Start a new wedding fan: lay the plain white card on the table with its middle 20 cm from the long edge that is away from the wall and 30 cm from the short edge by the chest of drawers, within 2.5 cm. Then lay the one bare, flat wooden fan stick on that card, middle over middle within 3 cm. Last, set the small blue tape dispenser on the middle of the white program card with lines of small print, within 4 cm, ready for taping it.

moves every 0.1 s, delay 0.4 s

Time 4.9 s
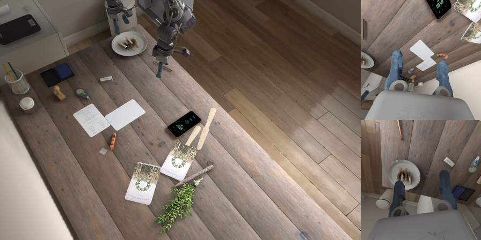C555 R431757563514599492459498409072e407686625 L481748487487599494471490405072e478680549

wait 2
B500502500
B501507500
B502516500
B503527500
B504537500
B504545500
B505552500
B506558500
B507563500
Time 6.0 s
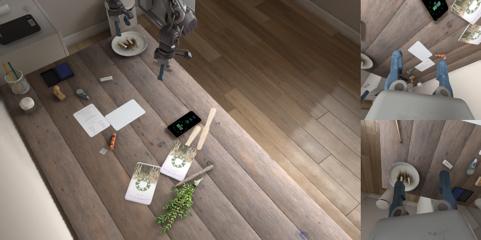C555 R435757557513599492459498409072e412686617 L485748481487599494471490405072e483680540

B507568500
B508571500
B508573501
B508573501
B507572500
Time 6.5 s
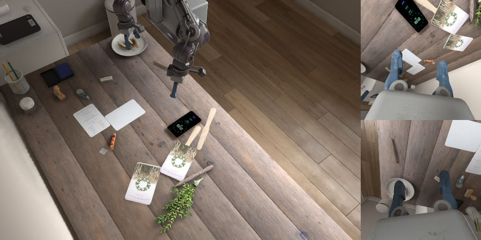C555 R449757532513599492459498409072e428686590 L499748456487599494471490405072e498680514

B507570500
B507566500
B507562500
B506556500
B505549500
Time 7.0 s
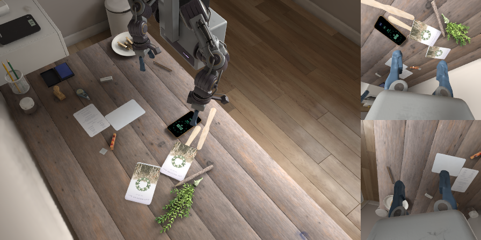C555 R468757499514599492460498409072e446686558 L518748423487599493471490405072e517680481

B504540500
B503532500
B502523500
B501513500
hold
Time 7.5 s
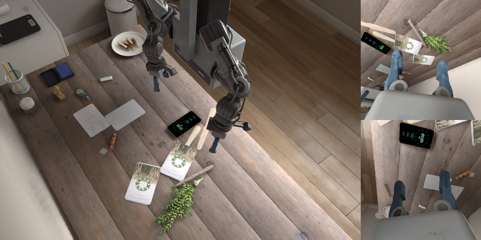C555 R483757473514599492460498409072e460686533 L533748397487599493471490405072e531680457

hold
hold
hold
hold
hold
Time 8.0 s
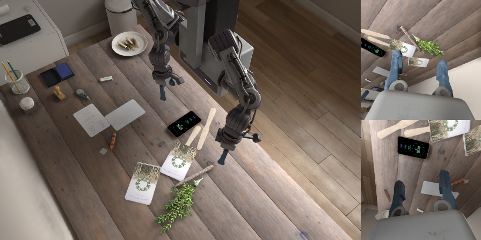C555 R487757466513599492460498409072e463686528 L537748390487599494471490405072e534680452

R492507502499509500460 L491503501498502503460
R484514504498519500460 L480507502497505506460
R476520507497528499460 L465512504494509510460
R472523508496532499460 L455515506493512513460
R471524508496534499461 L445518508490515517500
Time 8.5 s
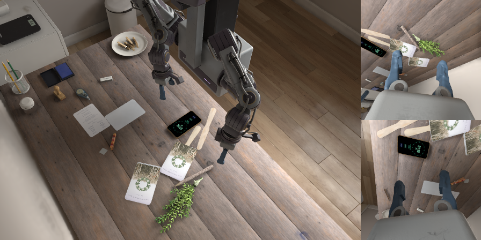C555 R487757466513599492459498409072e463687528 L537748390487599493471490405072e534680452

R470524508496534500500 L438521511489516520500
R471524508496534500500 L434523514488518521500
R470524508495534500500 L434523518488518521500e482510498
R470524508495534499500 L436524522488518521500
R470524508495534499500 L438524527488518522500e485510491
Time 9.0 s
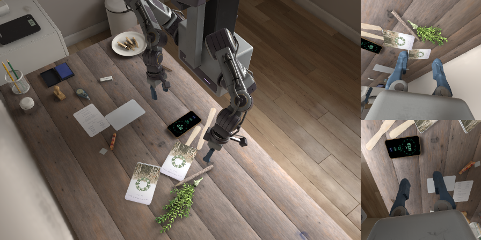C555 R477766469509598482425495434039e454691533 L520754392469594487460475412041e531681454

R470524508496534500500 L440525532488518522500e491508486
R471524509496534500500 L443524536488518522500e496507478
R470524509496535500500 L447524541488518522500e492511472
R470524509496535499500 L450524545488519522500e484519468
R470524509496534500500 L455524550488519522500e477529465
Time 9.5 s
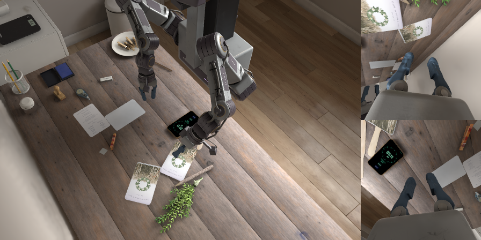C555 R464776472499596473402493479022e447697536 L492764400439577484451447431030e524685452

R470524509496534500500 L459524554488519521500e475539460
R470524509496534500500 L465524558489518521500e483547446
R471524509496534499500 L470523559489518521500e489559436
R474522506496530500500e487524497 L477520555490516520500e495567436
R478520503496527500500e474553503 L482516550491514518500e497571448
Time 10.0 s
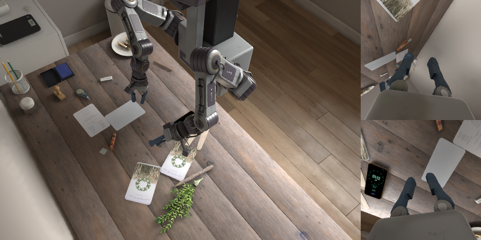C555 R451787476486595472405495530022e442703536 L470775418415552493456422456030e517694439

R479519501497524500500e468579508 L486515548491513516500e498572461
R473523501498520500500 L488515553491514518500e497579472
R469527498499516500500 L489516558490516519500e498583483
R470527494 L492516558490516519500e499578495
R477523491 L494514552491514517500e502565501
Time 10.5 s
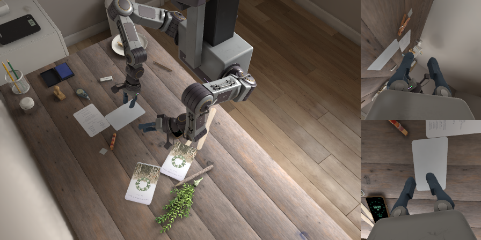C555 R440797478475594475428499569022e434719536 L459784442404527509472407478030e514720417

R486514492 L497511541493511514500e503549504
L498508530495509510500e504533503
L499505517e503518502
Le502507500
L500501502499501501500
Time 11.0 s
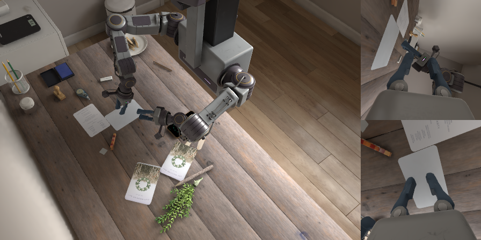C555 R428807476471593479442500581022e430733536 L454790465404505527494400496030e513750414

hold
hold
hold
R493504496
R486508491
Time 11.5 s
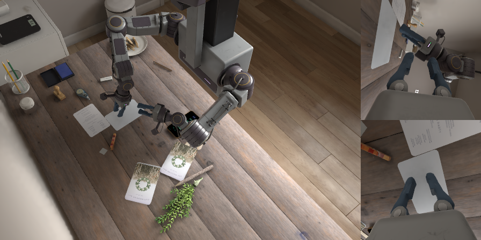C555 R427808475471593479441500581022e430733535 L454792471406500533500400500030e514755414

R479514487
R478516485
R483517489
R490517494
R496515498
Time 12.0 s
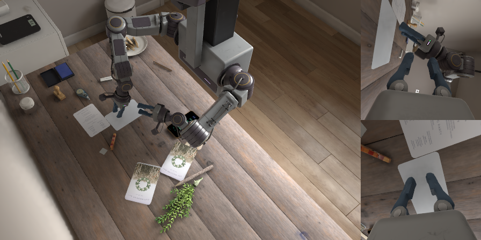C555 R425810474471593479441500581022e431734534 L454792471406500533500400500030e514755414

R499513499
hold
R500506500
hold
hold
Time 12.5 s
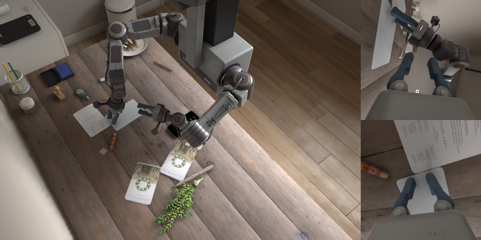C555 R419817470471593479441500581022e431738531 L454792471406500533500400500030e514755414

hold
B495500500
B487500500
B477500500
B467500500
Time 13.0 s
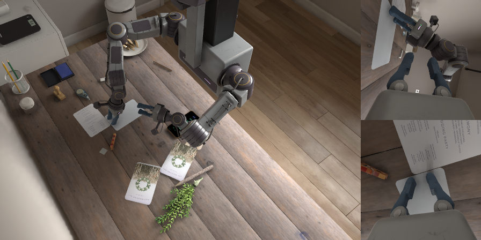C555 R419817470471593479441500581022e431738531 L454792471406500533500400500030e514755414

B458500500
B450500500
B444500500
B438500500
B433500500
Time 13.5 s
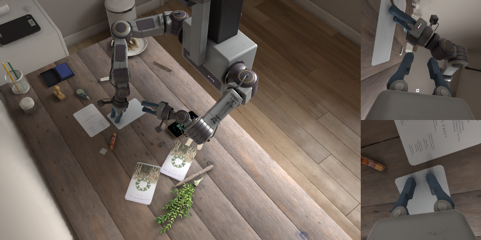C555 R426817475470593478441500581022e442738539 L461792477406499533501400500030e524755422

B429500500
B427500500
R504506503 B427500500
B428500500
B430500500
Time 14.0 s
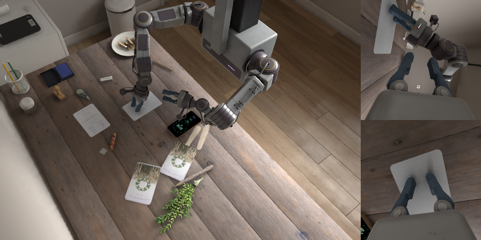C555 R452817493470593478441500581022e468738558 L487792495406500533501400500030e551755441

B432500500
B437500500
B443500500
B450500500
B458500500
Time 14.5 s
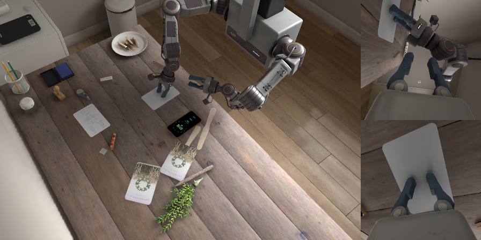C555 R482817515470593478441500581022e498738579 L517792517406500533501400500030e580755462

B467500500
B476500500
B485500500
hold
hold
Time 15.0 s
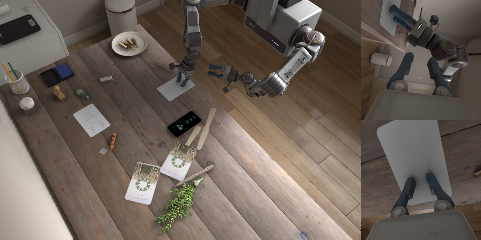C555 R504817531470593478441500581022e517738594 L539792533406500533500400500030e600755477

hold
hold
hold
R498490498500500500500 L500507500e504508499
R493481494499500501500 L499515500e509516497
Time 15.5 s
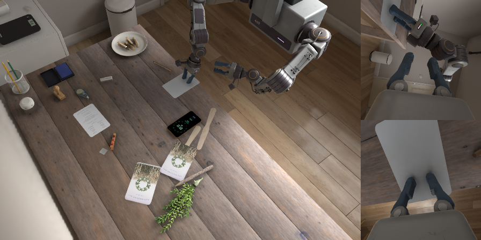C555 R508817534470593478441500581022e520738596 L543792536406500533501400500030e603755479

R479480484498500503500 L498524499e513525498
R466488476497500505500 L497529498e513528500
R458496469496500506500 L496533497e511528504
R458500470495500506500 L497535498
R467506477496500505500 L496536499
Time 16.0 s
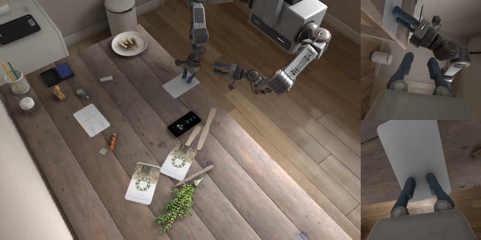C555 R507813533470593478441500581022e521736595 L543795536406500533501400500030e606759478

R478513485 L495535499500500499500
R490517493 L492531500
R497517498 L488524502
R503512502 L484515504
R506506505500500500500 L482508506
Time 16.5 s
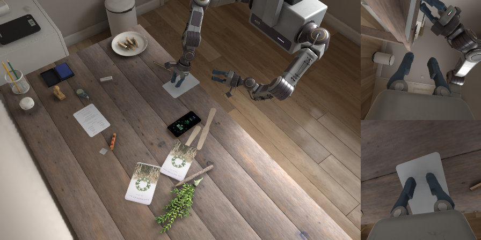C555 R491812522464589473441500581022e524739586 L541809535406499533501400500030e609771482

R510505507501500499500 L482503506
R513505509502500498500 L485502507
R514505510 L485501507
R513505510502500497500 L486501507
R510505508 L486501507
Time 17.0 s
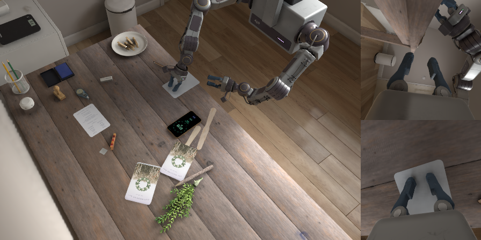C555 R490816521462588472441500581022e524741586 L534817536406500533500400500030e607776488

L487500506
L492500504
hold
hold
hold
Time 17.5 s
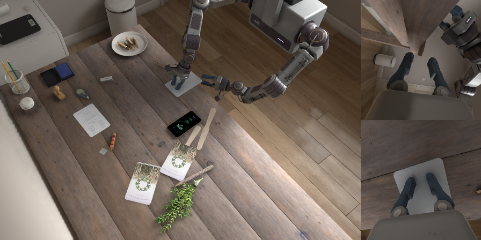C555 R494816524464590474441500581022e523740589 L527817539406500533500400500030e605776492

hold
hold
L502501502
hold
hold
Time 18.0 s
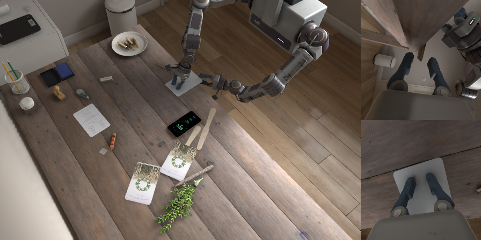C555 R494817524464590474441500581022e523740589 L526817539406500533500400500030e604776492

L502501501
hold
hold
R507505504
R510505507501500498500
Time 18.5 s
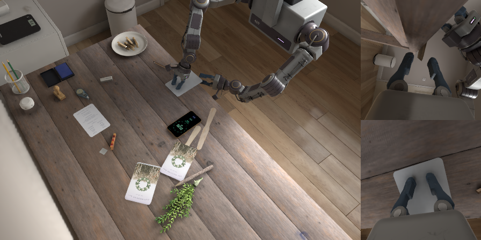C555 R494817524464590474441500581022e523740589 L526817539406500533500400500030e604776492

R513505509502500498500
R513505510502500497500
R513505509
R513506509502500498500
R510506507
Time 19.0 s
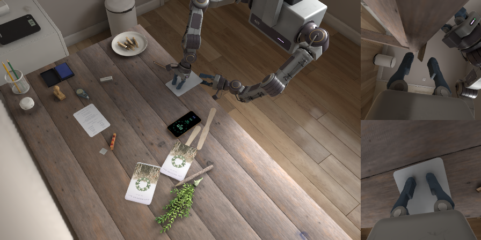C555 R495816525465590474441500581022e523740590 L526818539406500533500400500030e604776492

hold
hold
R504505503
hold
R503503503501500498540 L502500501500500500470
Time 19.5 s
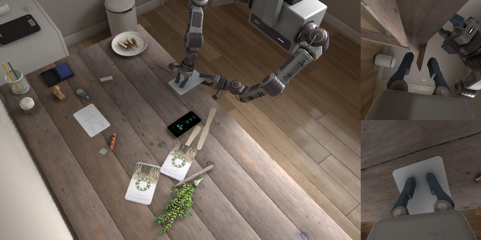C555 R499816527466591476442500581022e522739591 L526818539406500533500400500030e604776492

R502493505501500499540
R499482507501498499540
R492469514505490500540
R484463522510480501535
R479462529514471502500
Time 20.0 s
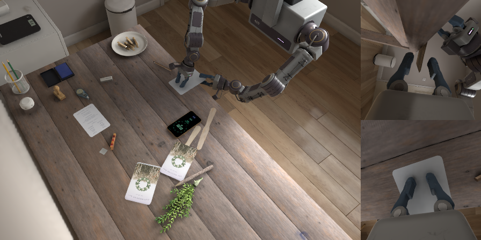C555 R499817528467591476442500581022e522739591 L526818539406500533500400500030e604776492

R478464534516467502500 L500499500
R477467537517465502500 L501489500
R477471538517464502500 L501476499
R478478538517464502500 L503463493499499499500
R481485537517465502500 L505457485498498497500
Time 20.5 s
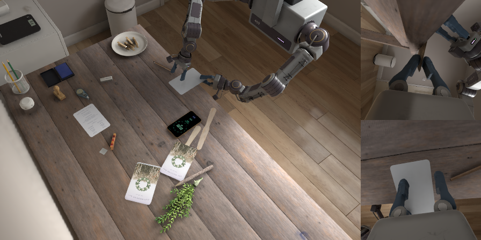C555 R494804536471593479424491564063e521728599 L526817540406500533500400500000e604776492

R484493535517466502500 L510459468493494491500
R486499533517465502500 L514464452488489484500
R487503533517465502500 L518469439483486479500
R488506532517464502500 L519472433482484477500
R489507532517465502500 L520474430481484476500
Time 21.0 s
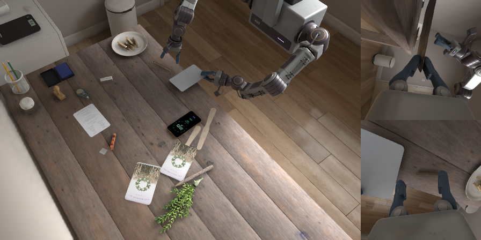C555 R485793552476596489404477514067e522720606 L528805537405503531497400502000e603763482

R489508532517464503500 L521475429481483476500
R488508532517464503500 L521476430481483477500
R488508533518464503500e500499508 L520477433482483478500
R488508533518465502500 L517480443485485481500
R488507532517465502500 L513484455489488485500e509471509
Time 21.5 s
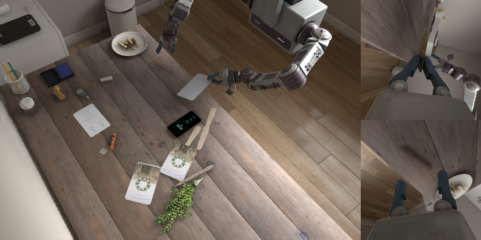C555 R480795566476597500412478458067e522717608 L535793511407536508466408521000e616730468

R489507529516468502500 L508491473493492491500
R491506525513472502500
R494504516509482501500
L500500499
hold
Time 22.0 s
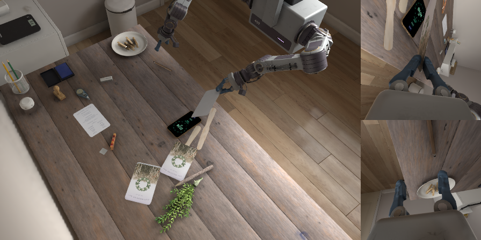C555 R474798579469595510447492415067e522716612 L543784487422559480438427529000e624712470

R500500500500499500500
hold
hold
hold
hold
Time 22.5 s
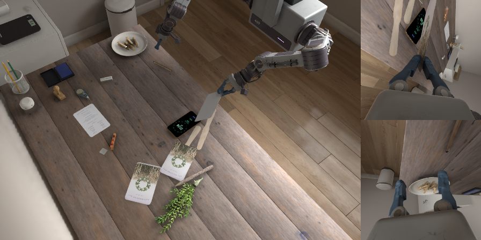C555 R472799584465593513466500406067e523716613 L544784485424560477436429529000e624711470

L499500499
L498499499
hold
hold
hold
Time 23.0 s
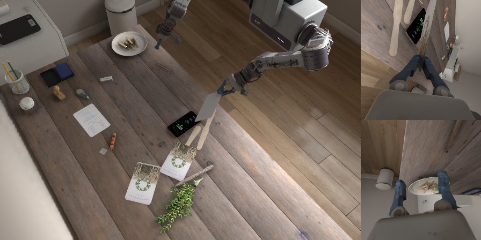C555 R472799585465593512467500406067e523716614 L544784485423560477436429529000e624712470

hold
B501504500
B502511500
B504520500
B506529500
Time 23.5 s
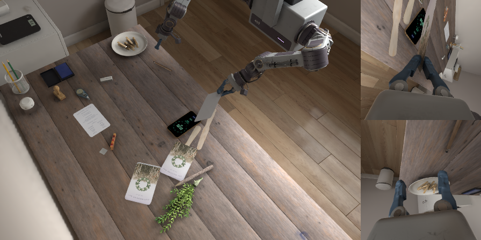C555 R472799585465593512467500406067e523716614 L543783485424560477436429529000e624711471

B507537500
B509544500
B510550500
B511556499
B512562499
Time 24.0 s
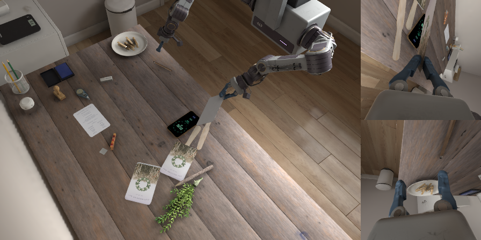C555 R476799577465593512467500406067e527716603 L547784477423560477436429529000e628711460

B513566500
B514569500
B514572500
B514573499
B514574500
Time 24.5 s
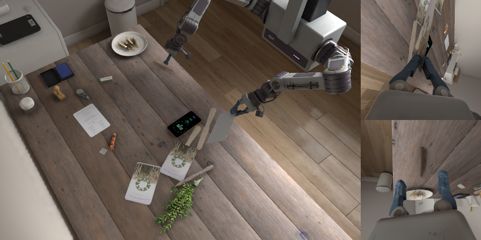C555 R488799551465593512466500406067e540716576 L559784451423560477436429529000e641711433

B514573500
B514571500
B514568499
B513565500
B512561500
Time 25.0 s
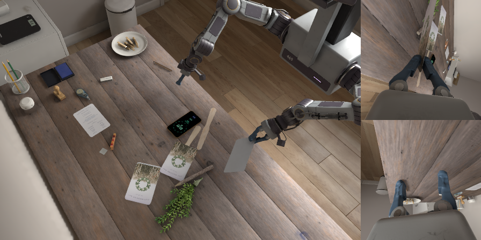C555 R504799516465593512466500406067e556716541 L575784416423560477436429529000e657711398

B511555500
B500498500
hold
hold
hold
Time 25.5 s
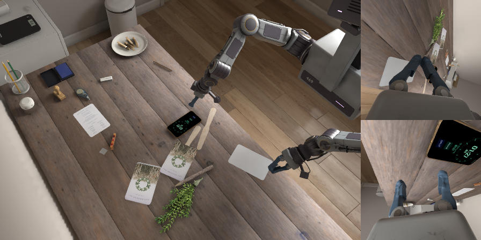C555 R519800485465593512466500406067e570716511 L589783385423560477436429529000e670711368

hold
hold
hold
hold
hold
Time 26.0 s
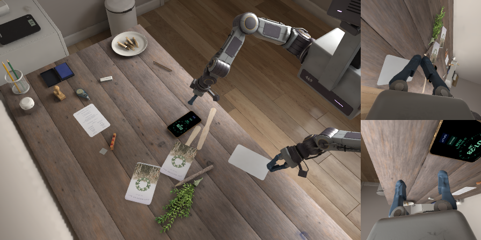C555 R517800487465593512466499406067e567716517 L588783387424560477435430530000e668711374

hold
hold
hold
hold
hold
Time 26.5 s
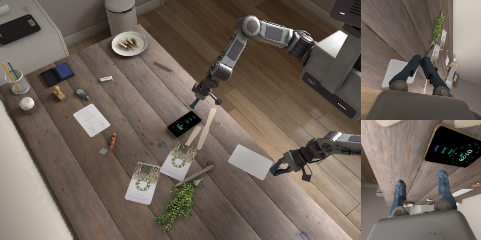C555 R517799488465593512466500406067e567716517 L588783388423560477436429529000e668711373

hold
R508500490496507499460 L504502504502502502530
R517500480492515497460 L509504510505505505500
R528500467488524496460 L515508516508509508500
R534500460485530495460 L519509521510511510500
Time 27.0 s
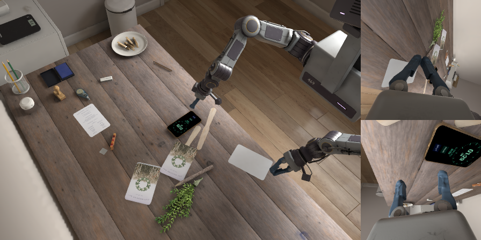C555 R517799488465593512466500406067e567716517 L587783388423560477436429529000e668711373

R537500455483533494466 L522510525512513512500
R539501454482535493500 L525510527513515514500
R539501453482535493500 L527511528514515515500
R540500453481535493500 L527510528514515516500
R539500453481535494500 L527510528514515516500
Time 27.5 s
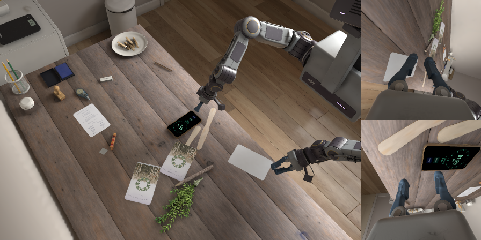C555 R526799477472596508441489420043e567716513 L592786394417554490445421528024e677720366

R539500453481535494500 L527510528514516516500
R539500452482535494500 L528510527514516516500
R539499452481535493500 L528511527514516516500
R538499452481536493500 L527513527514515516500
R537499453481536493500e500514481 L525517526514515516500
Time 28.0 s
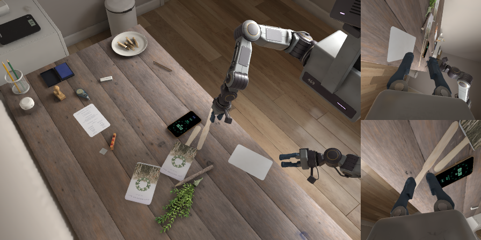C555 R543799457482598493409480464022e567719509 L603790406408535519469407520030e690739361

R537501452481535493500 L521522523511512513500
R536503452482534494500 L517526518508509509500
R533510454485528495500 L511528513
R528516456489521496500 L507530509502502502500
R520521464493512498500 L503530506
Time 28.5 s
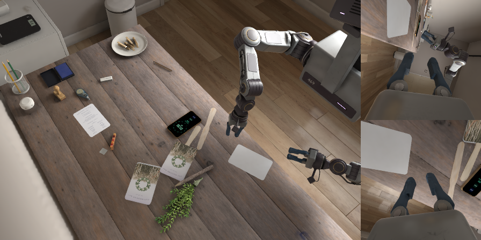C555 R560799437483595476403488520022e567724501 L614796418410508543494400505030e691753362

R513521473 L501528503
R506515485 L499524502
L499518501
L499511500
L499505500
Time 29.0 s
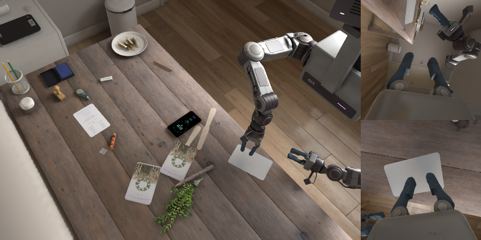C555 R572805418479591465415500553022e571731486 L618808422413499549501400500030e687765366

hold
hold
hold
R494507494 L496501502
R490515487 L492503504
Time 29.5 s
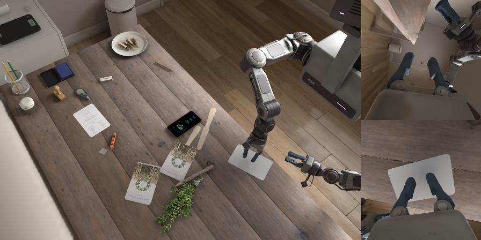C555 R573808416478591465415500553022e572732484 L618814423413500549500400500030e686769368

R488521486 L489503506
R491522489 L488503507
R495520494500500500500 L488503508
R498516498 L488504507
R500510499 L488504507
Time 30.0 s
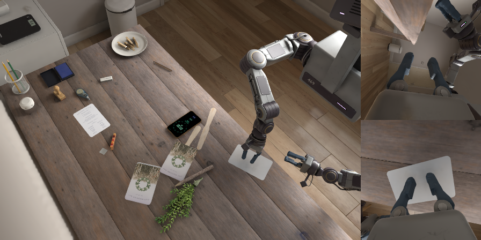C555 R571811413478591465415500553022e573735482 L616815424413500549500400500030e684770369

R501505501 L488504507
R506505504501500500500 L488504507
R512505509501500499500 L490503507
R519505513502500498500 L493502505
R523505516503500498500
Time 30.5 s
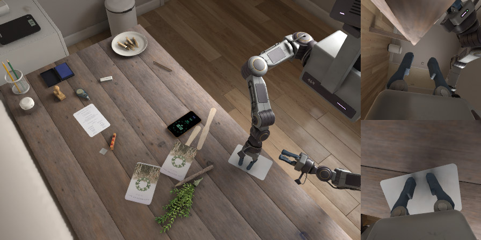C555 R569817411478591465415500553022e574738480 L611816427413500549500400500030e680772371

R523505516503500498500
R522505516503500498500
R522505516503500498500
R522505517503499498500
R522505516503499497500
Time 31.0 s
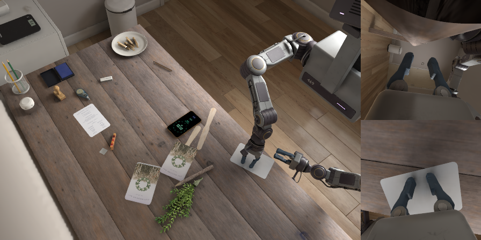C555 R574816415478592466416500554022e573737481 L607817429413500549500400500030e677774373

R520505515503499498500
R515505511503500498500
R510505507
hold
hold
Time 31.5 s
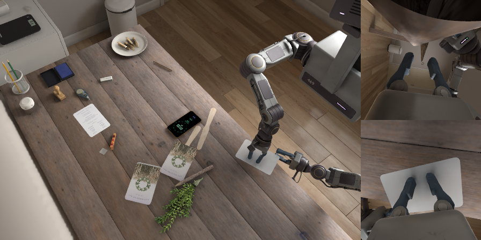C555 R582817420480593468415500553022e572737483 L607817428413500549500400500030e677774373

hold
hold
hold
L502500501
hold
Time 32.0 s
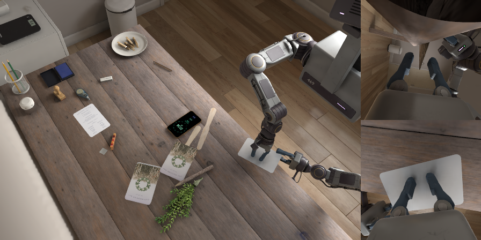C555 R585817422481593470415500553022e573736482 L607817428413500549500400500030e677774373

L503500501
hold
hold
hold
R501493504501500499540 L498501498500500500470
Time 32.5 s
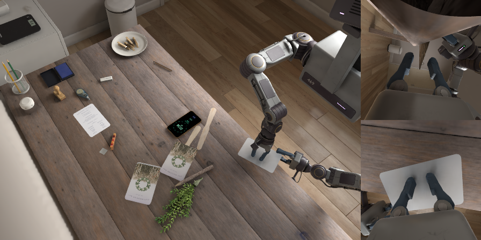C555 R585817422481594470415500553022e573736482 L607817429413500549500400500030e677774373

R499482507501498500540 L496501496
R491469515504491501540 L496500496
R483461523508482503540
R477459532513474504534e491468531
R474460538515469505500 L500498500
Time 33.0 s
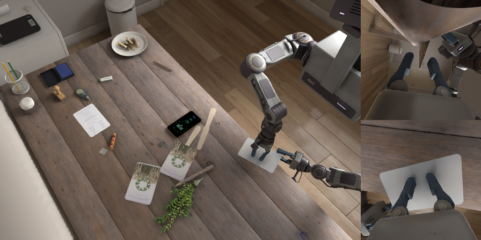C555 R585816423482594471415500553023e572735483 L607817428413500549500400500028e677774372

R470463542517467505500 L500489500
R466468542516466505500e500468532 L499477499e505484490
R462477542515469505500e502471530 L495465497500499499500e506476486
R458486540514472504500 L491458493500497498500
R457495538512476504500 L483459487501490493500
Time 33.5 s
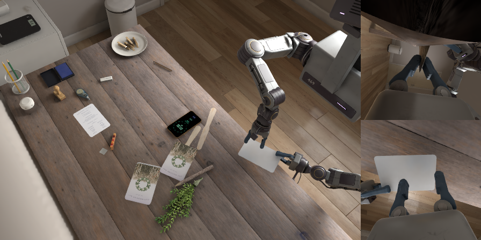C555 R577800434484596479403490524064e569722496 L606817427413500549500400500000e677773372

R455501535511477504500 L476464481502482488500
R456504534511478504500 L470471477502475484500
R456506534511478504500 L468475475502472482500
R456506534511478504500 L467478473502471481500
R456506533510478504500 L468479473502472481500
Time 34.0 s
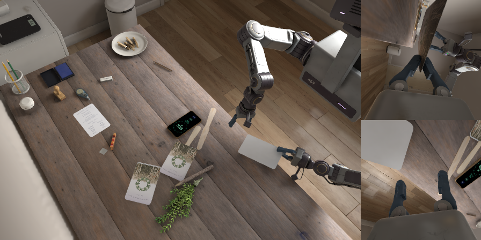C555 R560792451484598492404483479067e569714507 L603802424410504543495400499000e679761366

R460505529510480504500 L471481476501475483500
R465504525508483503500 L475483479501478486500
R469503523508485503500 L478484480500480487500e479470505
R471503522507486503500 L480485480500481488500e476478510
R472503521507486503500 L480485480500481488500e468488516
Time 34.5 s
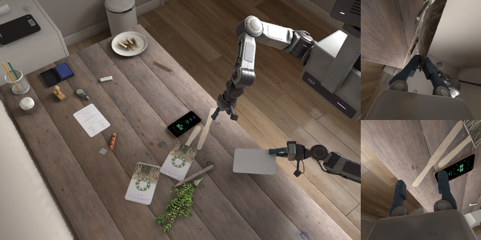C555 R541795465480598501417484446067e568714512 L589792414404529506471405489000e672749365

R472504520506487503500 L481486479501481488500e462491521
R469504523507485503500 L479485478501478486500e452489531
R463505527508482503500e497507502 L475484475502475484500e448477541
R459505530510479503500e497509502 L472482474502472481500e448466550
R457506532510479504500 L472481473502470480500e453461557
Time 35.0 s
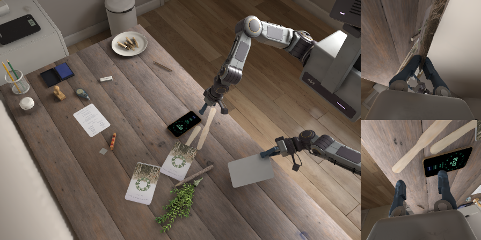C555 R528796475475597507432488428067e568715513 L579785406413545480459411478000e661740370

R461504528509481504500 L476480476501472482500e461462559
R467504524508484504500 L480483480501476485500e470471556
R479503515505489502500 L486488488501484490500e481482542
R489501507 L493494494501492494500
R497500502501498501500
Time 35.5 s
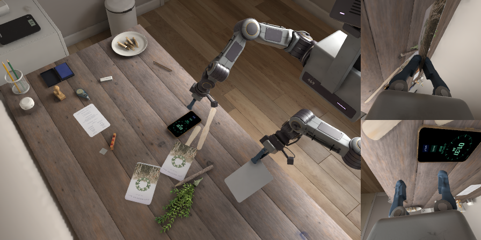C555 R512798487469594511455496411067e566718514 L568777395438564454451423459000e641727389

hold
hold
hold
hold
hold
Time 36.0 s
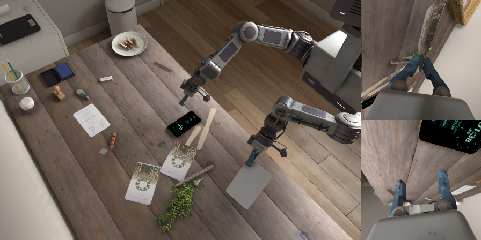C555 R504799492465593513467500406067e566720513 L563773391455570445451429449000e636723400

L499501499
hold
hold
hold
hold
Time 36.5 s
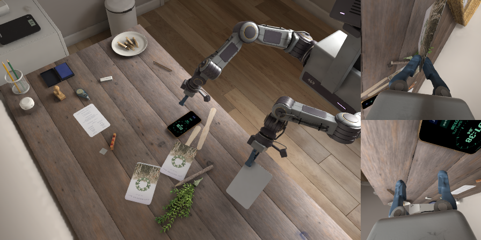C555 R504799492464593513467500406067e566720513 L563773391455571445451429449000e636723400

B499506500
B498519500
B497535500
B496548500
B495555500
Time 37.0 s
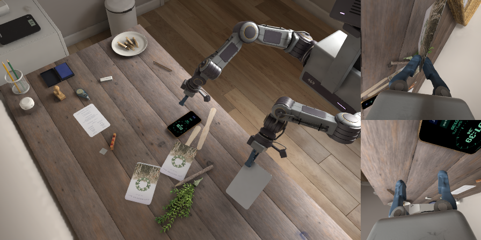C555 R504799492464593513467500406067e566720513 L563773390455571445451429449000e636723399

B495556500
B496549500
B497537500
R498499502500500500500 B498520500
hold
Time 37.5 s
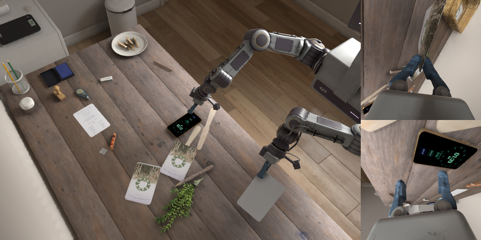C555 R518799476465593513467500406067e582720495 L577773374455571445451429449000e652723382

hold
hold
hold
hold
hold
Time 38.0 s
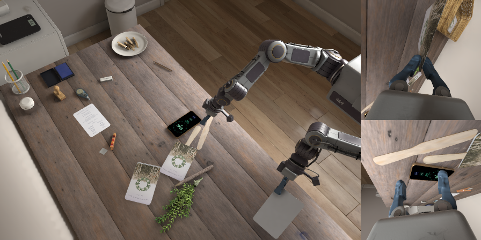C555 R527799466465593513467500406067e588720488 L586773364455571445451429449000e658723374

R500502500 L500501500
R499511500 L500509500
R499523500 L500518500e498503502
R498534501 L499525500e498504503
R498538501 L499527501e498503504
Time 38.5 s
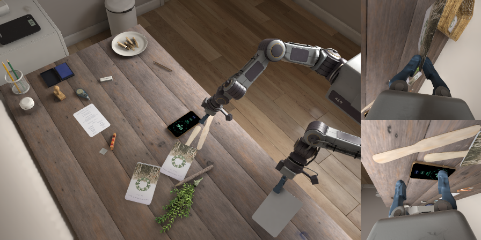C555 R527799466465593513467500406067e588720488 L585773365455571445451429449000e658723374

R499533501 L499527501
R500526500 L500527501
R500520500 L500527500
R500516500 L500525500
R500510500 L499517500
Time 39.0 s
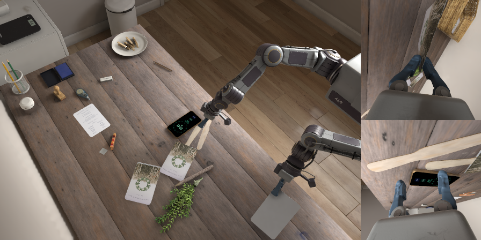C555 R526811466465593513467500406067e586728485 L585782365455570445451429449000e657725375

R500505500
hold
hold
hold
hold
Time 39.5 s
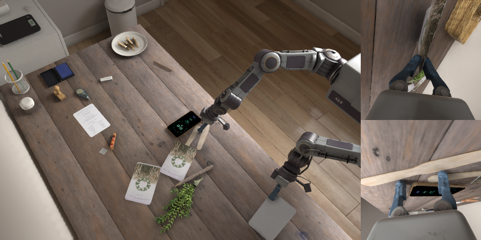C555 R526817466464593513466500406067e586731484 L585792365455571445451429449000e656730375

hold
L501499500
hold
hold
hold
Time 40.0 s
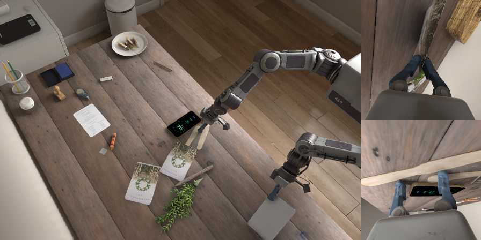C555 R526817466464593513466500406067e586731484 L585792365455571445451429449000e656730375

R507505501500510500500 L501500499500500500534
R514505502500518500500 L501501500
R522505501500519499500 L504506502
R527505500500513499500 L508513504
R529505500499508499500 L509518506
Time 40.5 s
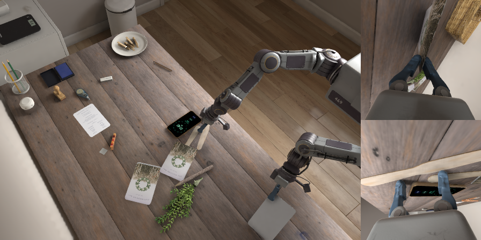C555 R526817466464593513466500406067e586731484 L585792365455571445451429449000e656730375

R530505499499506499500 L509519506
R531505498499507499500 L509519507
R530505498499508499500 L509519506
R529505498499508499500 L508519506
R529505499499508498500 L508519505
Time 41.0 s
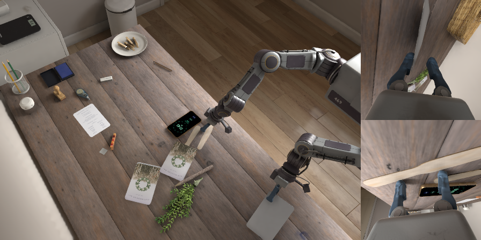C555 R533817467467592520448500414066e586729485 L586796366455571445451429449034e656732375

R530505498499508498500 L507519504
R529505499500508499500 L507518504
R528505498500507499500 L507517505
R526505498499506499500 L510515506
R521505498 L512511509
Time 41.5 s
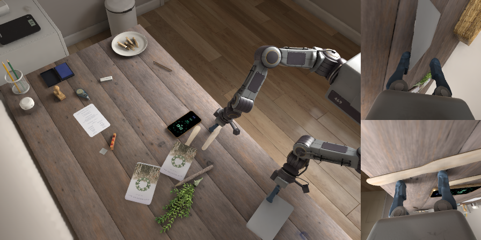C555 R544817466469592523440500420067e586727487 L589804369455571445451429449040e655736376

L515507511
L516503513
L517501513
L516500513
L514500513e499494507
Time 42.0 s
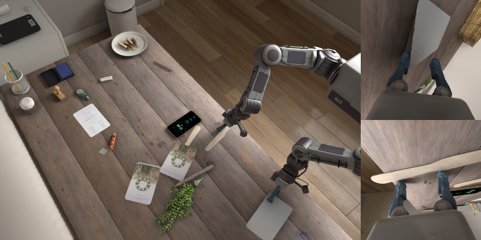C555 R552817466471592525434500425066e587726487 L591810372455570445451429449040e655739376

L511501509e497494507
hold
hold
R504505500500501500500
hold
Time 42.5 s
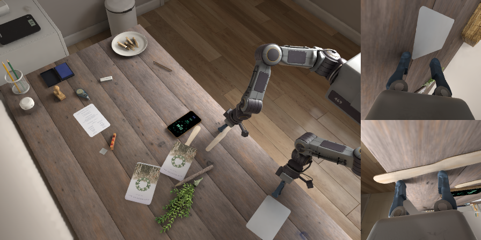C555 R553817466472593525434500425067e587726487 L597810378455570445451429449040e654738378

hold
hold
hold
hold
L503501499
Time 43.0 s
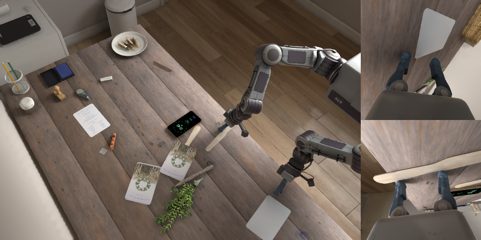C555 R553817466471592526433500425067e587726487 L598810378455571445451429449040e654738378

hold
hold
hold
R502496500499501499490 L503490501e499489503
R501487500499502499490 L504479501e501477503
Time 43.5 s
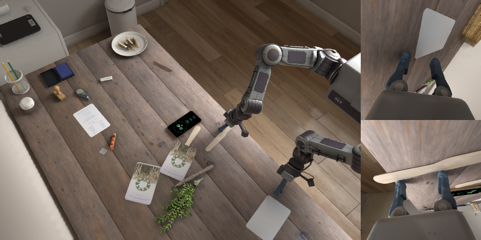C555 R553817466471592526433500425067e587726487 L598810378455571445451429449040e654738378

R502480502496506499490 L504469502e501467507
R504478504494512500482 L501466502e504461508
R508484505489521500500 L501464503e505460511
R512492506485529499500 L502464503e507460512
R513498506482533499500 L502467502e508467509
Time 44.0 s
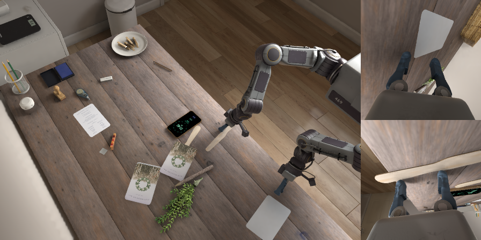C555 R554815466472593525433500426060e587724488 L599806379455571445451429449040e654732379

R512500506481535499500 L501472502e508473508
R512500506481535499500 L501482501e506483505
R513500505480536499500
R512500506480536499500
R512500506481536499500
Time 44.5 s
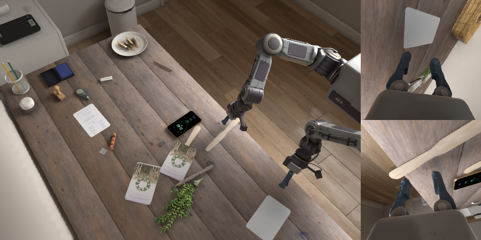C555 R557810468480597515411489456045e588723501 L600791380455571445451429449040e657716383

R512500506481535499500
R512500505481535499500
R511500505481535499500
R511501505481534499500
R510505506483531499500
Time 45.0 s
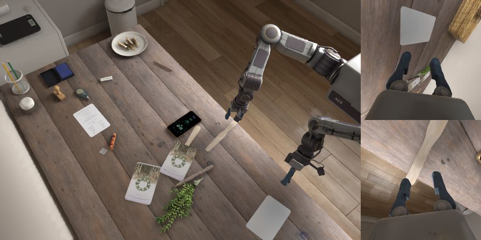C555 R563810470485599496402485511045e592728519 L600788380455571445451429449040e658714384

R510510506486525500500
R507515504491516500500
R504517502
R501518501
R500517500
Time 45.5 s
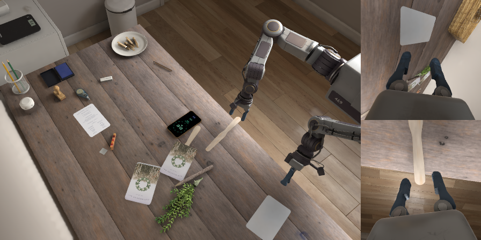C555 R567810473479595478420496560045e601736534 L600788380455571445451429449040e658714384

R500512500
hold
hold
L500500500
hold
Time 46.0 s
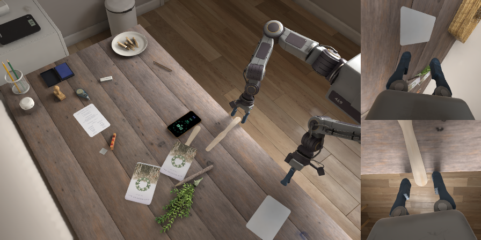C555 R569817474477594475426500568045e601738535 L600788380455571445451429449040e658714384

hold
hold
hold
L499499500
L498499500
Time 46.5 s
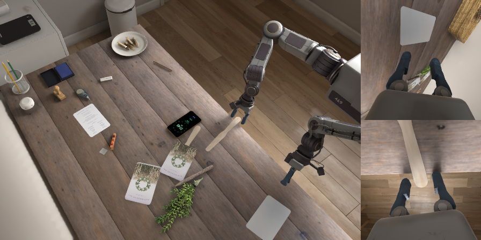C555 R569818474476594475426500568045e601738535 L600788380455571445451429449040e658714384

hold
hold
hold
R500502500500500499460
R500502501500500499460
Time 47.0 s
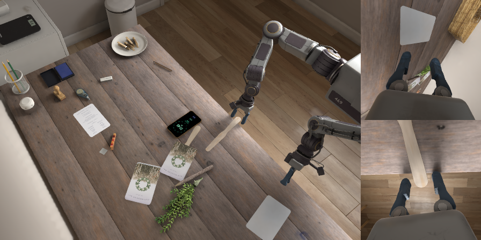C555 R569818474476594475426499568045e601738535 L600788380455571445451429449040e658714384

R500502501500500499460
R501502500500499499460
R501502499500499499464
hold
R499500500500500500500
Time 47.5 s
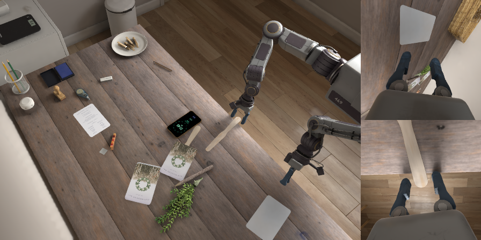C555 R568818474476594475426499568040e601739535 L599788380455571445451429449040e658714384

hold
R500499499 L501500499
R500490499 L507498492502500499500
R500478498 L514496483503500498500e512487482
R503466491 L523494473505500496500e520479474
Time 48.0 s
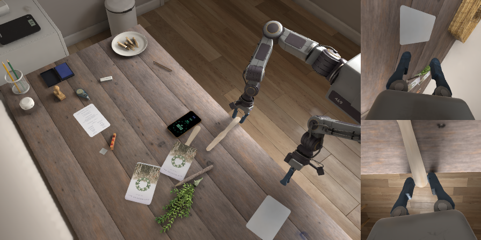C555 R569818474477594475426500567027e601738534 L599788380455571445451429449040e658714384

R507460481 L529493467506499495500
R512467464 L532491463508499495500
R518479447501499499500e471472456 L533491461508499494500
R523492435 L533491460508499494500
R526498430 L534492460507499494500
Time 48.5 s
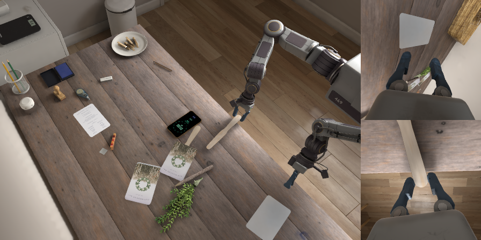C555 R569810472477594474426500567027e602736535 L605786374457574448449433447040e663708376

R527500429500499499500 L534491461508499494500
R527500429 L534491462508499494500
R527500429500498499500 L533491461508499494500
R526500429 L533491461508499495500
R526500430 L533491462508499495500
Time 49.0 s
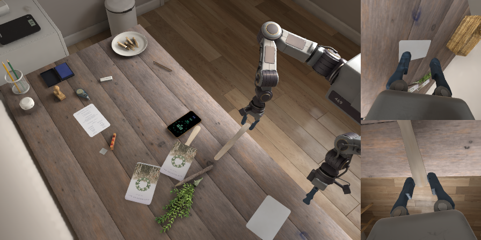C555 R578803449477594476426499567027e589725510 L619783358464582456445443439040e681703359

R527500429500499500500e512503427 L533491463507500495500
R527500429 L529493467506500495500
R526500430500499500500 L524494473505500496500
R526500430500499500500 L515496483503499497500
R525500431500499500500
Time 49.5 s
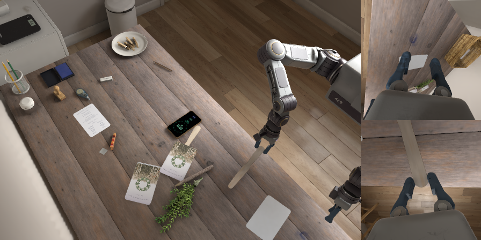C555 R589804419479595476425500566027e590721476 L633779341471590466441456432040e701703349

R523506436500499500500
R519513445
R513521461499499500500
R508526476
R502526489
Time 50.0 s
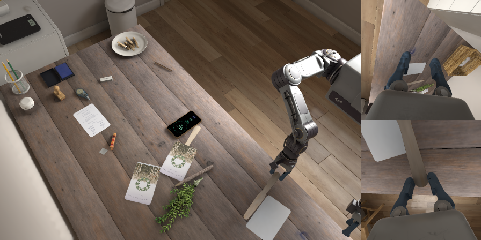C555 R601804389480595477424500565027e603725448 L641776333475593471440462430040e708704347

R499523496
R498515499
hold
hold
hold
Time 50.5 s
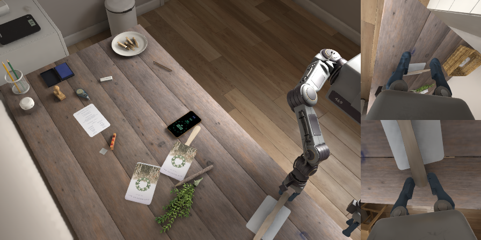C555 R606813375481595476423500564027e612734438 L641776333476593471440462430040e707704347

hold
hold
R499500500
R499500501
hold
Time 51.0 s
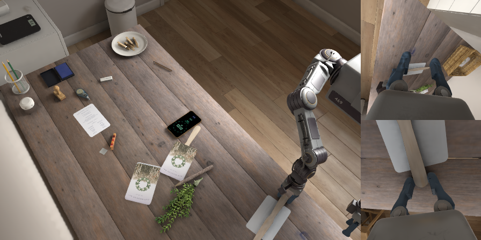C555 R606816375480595476423500564027e612736438 L641776333476593471440462430040e707704347

hold
hold
R500500500500500500512
hold
hold
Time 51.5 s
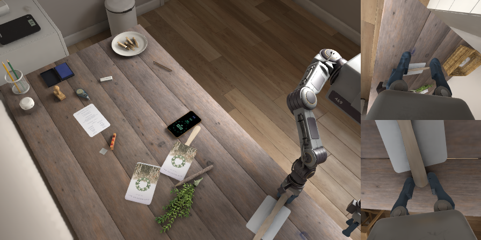C555 R606816375480595476423500564027e612736438 L641776333476593471440462430040e707704347

hold
hold
hold
R500498500
R500489500
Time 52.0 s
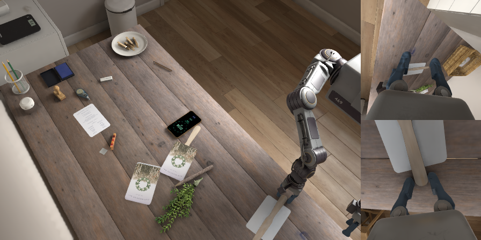C555 R605816375480595476423500564036e612736438 L641776333476593471440462430040e707704347

R499476500
R498463502
R496456505500499500500
R494459511500492500500
R491467517500483500500
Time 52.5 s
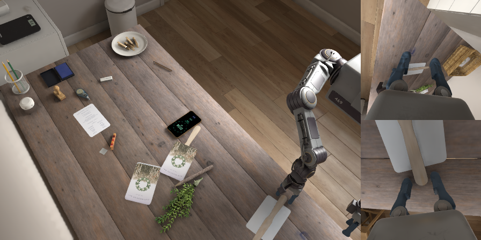C555 R606814375480595476423500564039e612734439 L641777333476593471440462430040e707704347

R488478522500475500500e473483533
R486485525500470500500
R486491526500468500500
R486493527499467500500
R486495528499467499500
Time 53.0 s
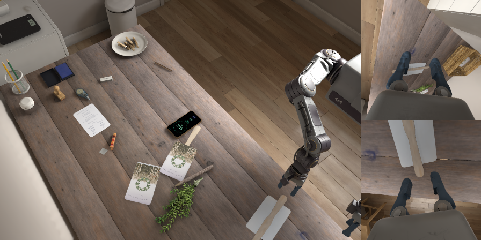C555 R603798379483595473416500555039e605722447 L641776333476593471440462430040e707704347

R485496528499466499500
R485497528500467499500
R486498528500467500500
R485498528499467500500
R485499528499467500500
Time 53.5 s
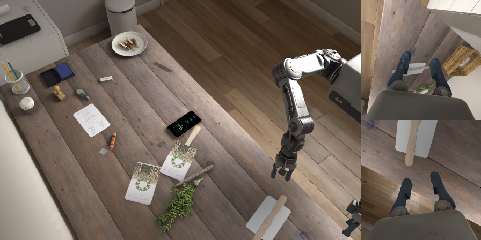C555 R597794390497595468401500510039e595719463 L641777333475593471440462430040e707704347

R485500529499467500500
R485500528499467500500
R487500527500469500500
R488500524500472500500
R492500516500481500500
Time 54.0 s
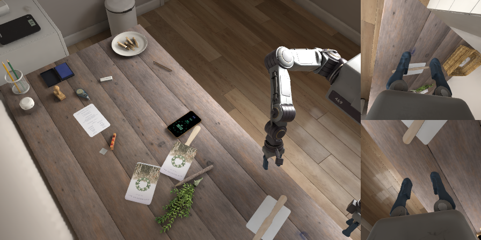C555 R591793402513594469408500462039e592717474 L641777333475593471440462430040e707704347

R496500508
hold
hold
hold
B500499500
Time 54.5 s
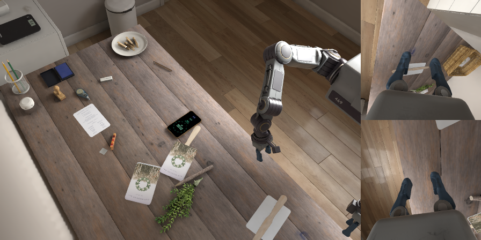C555 R585793412524594476430500429039e592715477 L641777333475593471440462430040e707704347

B502496500
B504492500
B507487500
B510482500
B512477500
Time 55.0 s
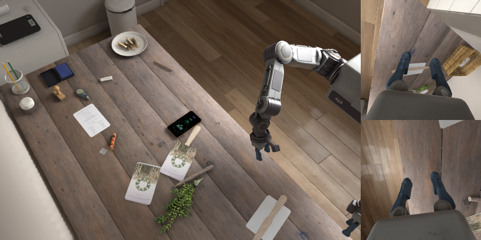C555 R585793413524594476430500428039e591715477 L641776333476593471440462430040e707704347

B514473500
B516469500
B519465500
B521460500
B523456500
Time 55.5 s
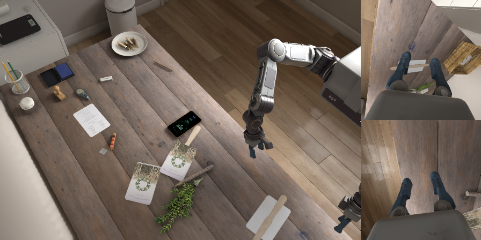C555 R577793417524594476430500428039e581715482 L633776337476593471440462430040e697704352

B525453500
B526450500
B528447501
B530443501
B531441500
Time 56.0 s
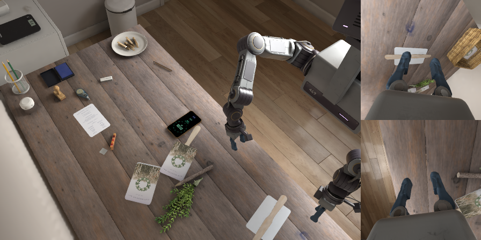C555 R557793427524594476430500428039e560715493 L613777347476593471440462430040e676704362

B532438500
B534436500
B535434500
B535433500
B536432500
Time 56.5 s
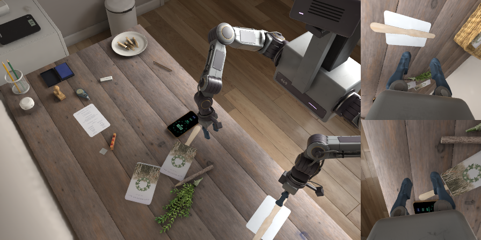C555 R527793441524594476430500428039e530715507 L584776361475593471440462430040e646704377

B537431500
B537430500
B537430501
B537430501
B536430500
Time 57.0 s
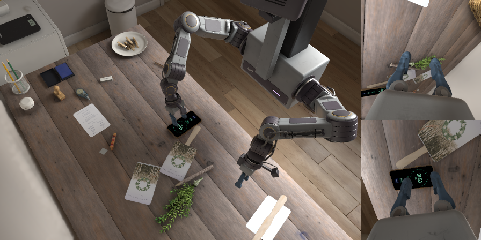C555 R493793459524594476430500428039e495715525 L549777379476593471440462430040e611704395

B536431500
B536432500
B535434500
B534435500
B533437500
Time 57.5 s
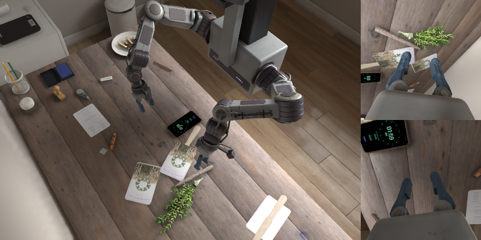C555 R456793476524594476430500428039e459715543 L512776397476593471440462429040e575704413

B532440500
B530442500
B529445501
B528448501
B526452500
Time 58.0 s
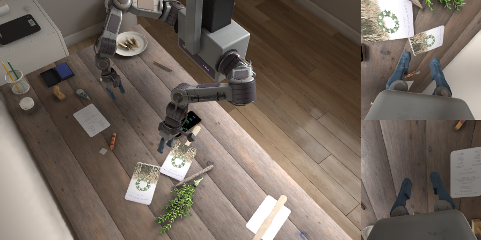C555 R422793493524594476430500428039e425715559 L478777414476593471440462429040e541704429

B524455500
B521458500
B519462500
B517467500
B516471500
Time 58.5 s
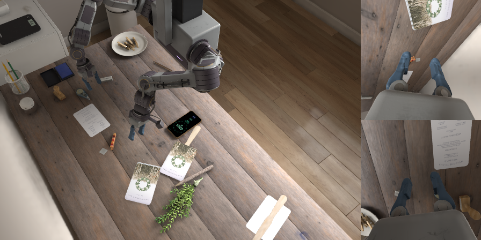C555 R394793507524594476430500428039e398715572 L451776427476593471440462429040e515704442

B513475500
B511480500
B508485500
B506489500
B503494500
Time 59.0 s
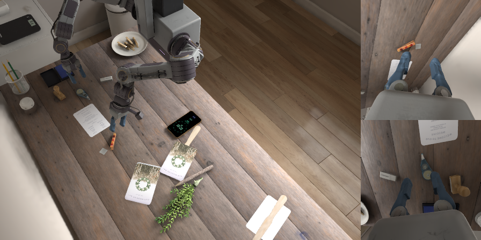C555 R377793516524594476430500428039e381715581 L433776436476593471440462429040e498704451

hold
hold
hold
hold
hold
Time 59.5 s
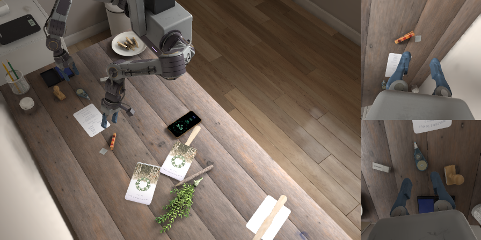C555 R370793519524594476430500428039e376715583 L427777439476593471440462429040e493704453

hold
R505509495500497500513
R509520490500494500500
R512531486500492500500
R512536486500492500500
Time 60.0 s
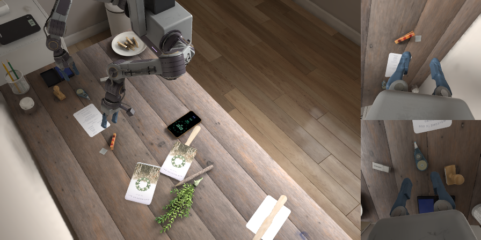C555 R371793519524594476430500428039e377715583 L427776439476593471440462429040e493704453

R509534490
R505529494
R502519498
hold
hold
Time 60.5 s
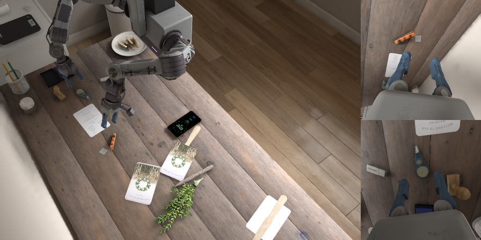C555 R374803514527594479437500422052e377722575 L427776439476593471440462429040e493704453

hold
hold
hold
hold
R501500499
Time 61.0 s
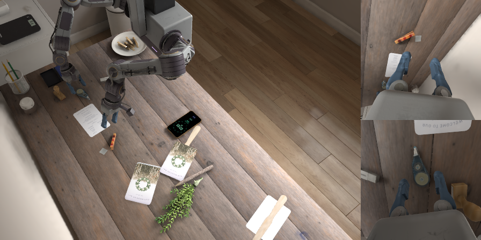C555 R375810513527594479438500422052e376725574 L427776439476593471440462429040e493704453

hold
hold
hold
hold
R500506500
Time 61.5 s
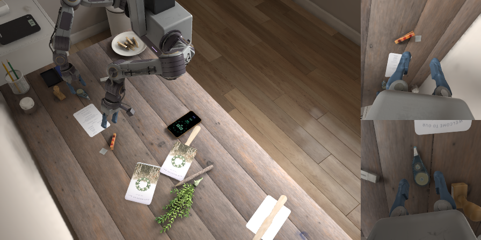C555 R375810513527594479438500422052e376724574 L427776439476593471440462429040e493704453

R501512500
R501517500
R501517499
R500512499
hold
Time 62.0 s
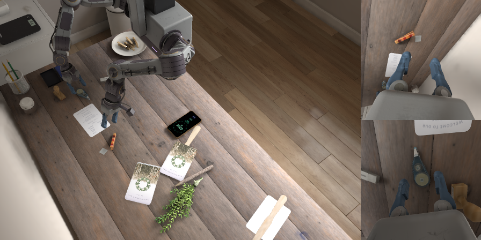C555 R375811513527594479438500422052e376726573 L427776439476593471440462429040e493704453

hold
hold
R500500500500500500482
hold
hold
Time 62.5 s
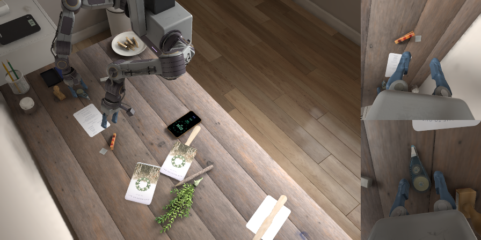C555 R376816513527594479438500422052e376729572 L427776439476593471440462429040e493704453

hold
hold
hold
R501500500500500500492
hold
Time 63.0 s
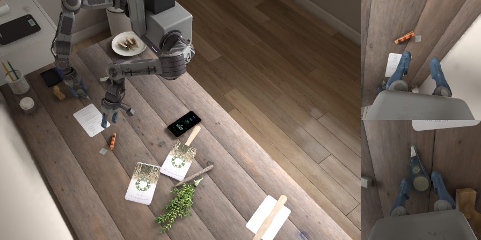C555 R376816513527594479438500422039e376729572 L427776439476593471440462429040e493704453

hold
hold
R499498500
R499488500
R500476500
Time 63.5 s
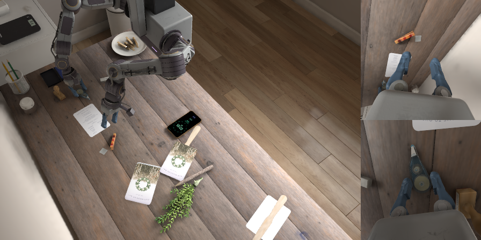C555 R376816513527594479438500422038e376728572 L427776439476593471440462429040e493704453

R502463496
R505457490500501499500
R513464472500507499500
R521476455500515499500
R527491441500521500500
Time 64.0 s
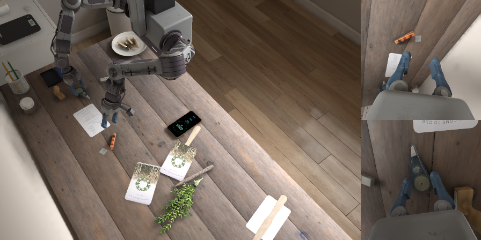C555 R376811513526594479438500422038e376724574 L427776439476593471440462429040e493704453

R530500435500524500500
R529508437499524501500
R527514443499522500500
R520522457499516500500
R514527471499509500500
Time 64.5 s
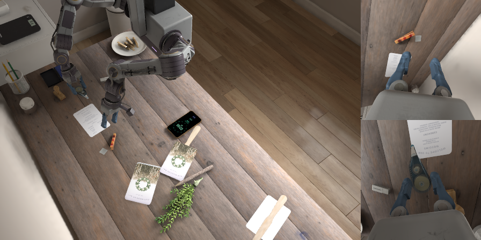C555 R383800497523594475425501433038e383722563 L427777439476593471440462429040e493704453

R507529485
R503527493
R501523497
R500519499
R500512500
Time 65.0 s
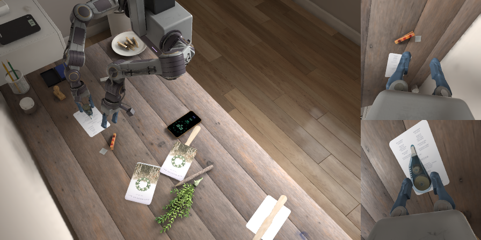C555 R393807478517594470411501454038e393732548 L427776439476593471440462429040e493704453

hold
hold
hold
hold
R500500500500500500516
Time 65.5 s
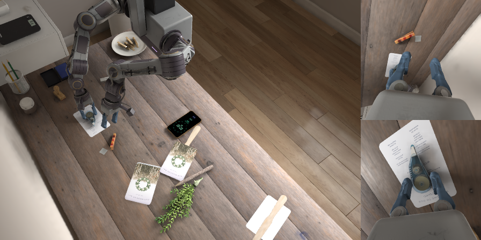C555 R393815476516594469411500454038e394737547 L427776439476593471440462429040e493704453

hold
hold
hold
hold
hold
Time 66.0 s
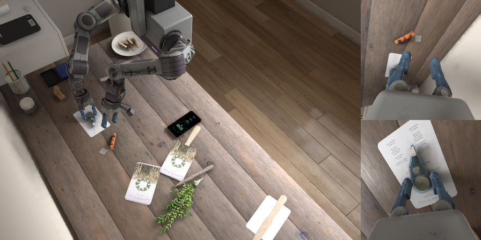C555 R393816477516594469411500454039e394737547 L427776439476593471440462429040e493704453

R500495500
R500486500
R500475501
R501466502
R503461509
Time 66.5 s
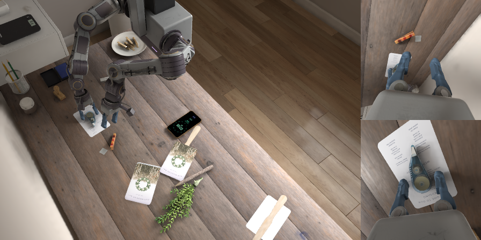C555 R393816476516594469411500454054e394737547 L427776439476593471440462429040e493704453

R507459519
R510461529
R513464535
R513469534
R511476529501500500500
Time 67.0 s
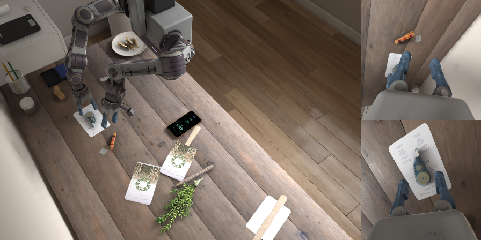C555 R394803478516594469411500454054e391727551 L427776439476593471440462429040e493704453

R508484520
R504492510
hold
hold
R500500500
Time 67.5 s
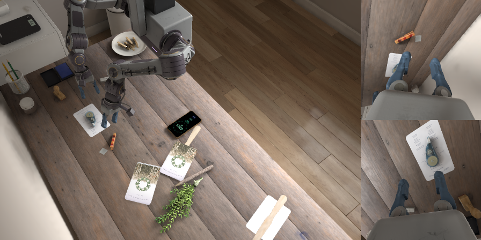C555 R398790491515594469411499454054e384716564 L427777439476593471440462429040e493704453

hold
hold
hold
hold
hold
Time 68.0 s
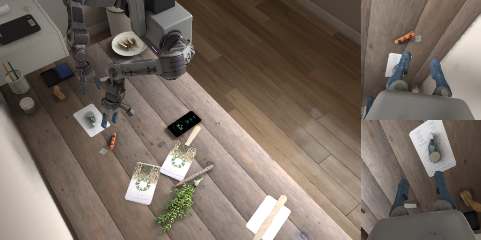C555 R399788493516594469411500454054e384716565 L427776439476593471440462429040e493704453

hold
hold
hold
hold
hold
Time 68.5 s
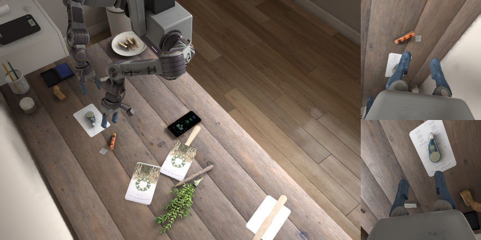C555 R399788493516594470411500454054e384716565 L427776439476593471440462429040e493704453

hold
hold
hold
hold
hold
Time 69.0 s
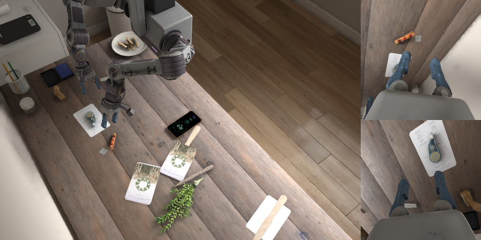C555 R399788493516594470411500454054e384716565 L427776439476593471440462429040e493704453

hold
hold
hold
hold
hold
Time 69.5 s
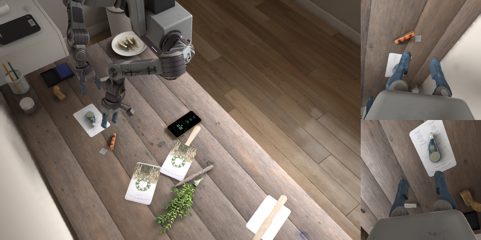C555 R399788493516594470411500454054e384716565 L427776439476593471440462429040e493704453

done
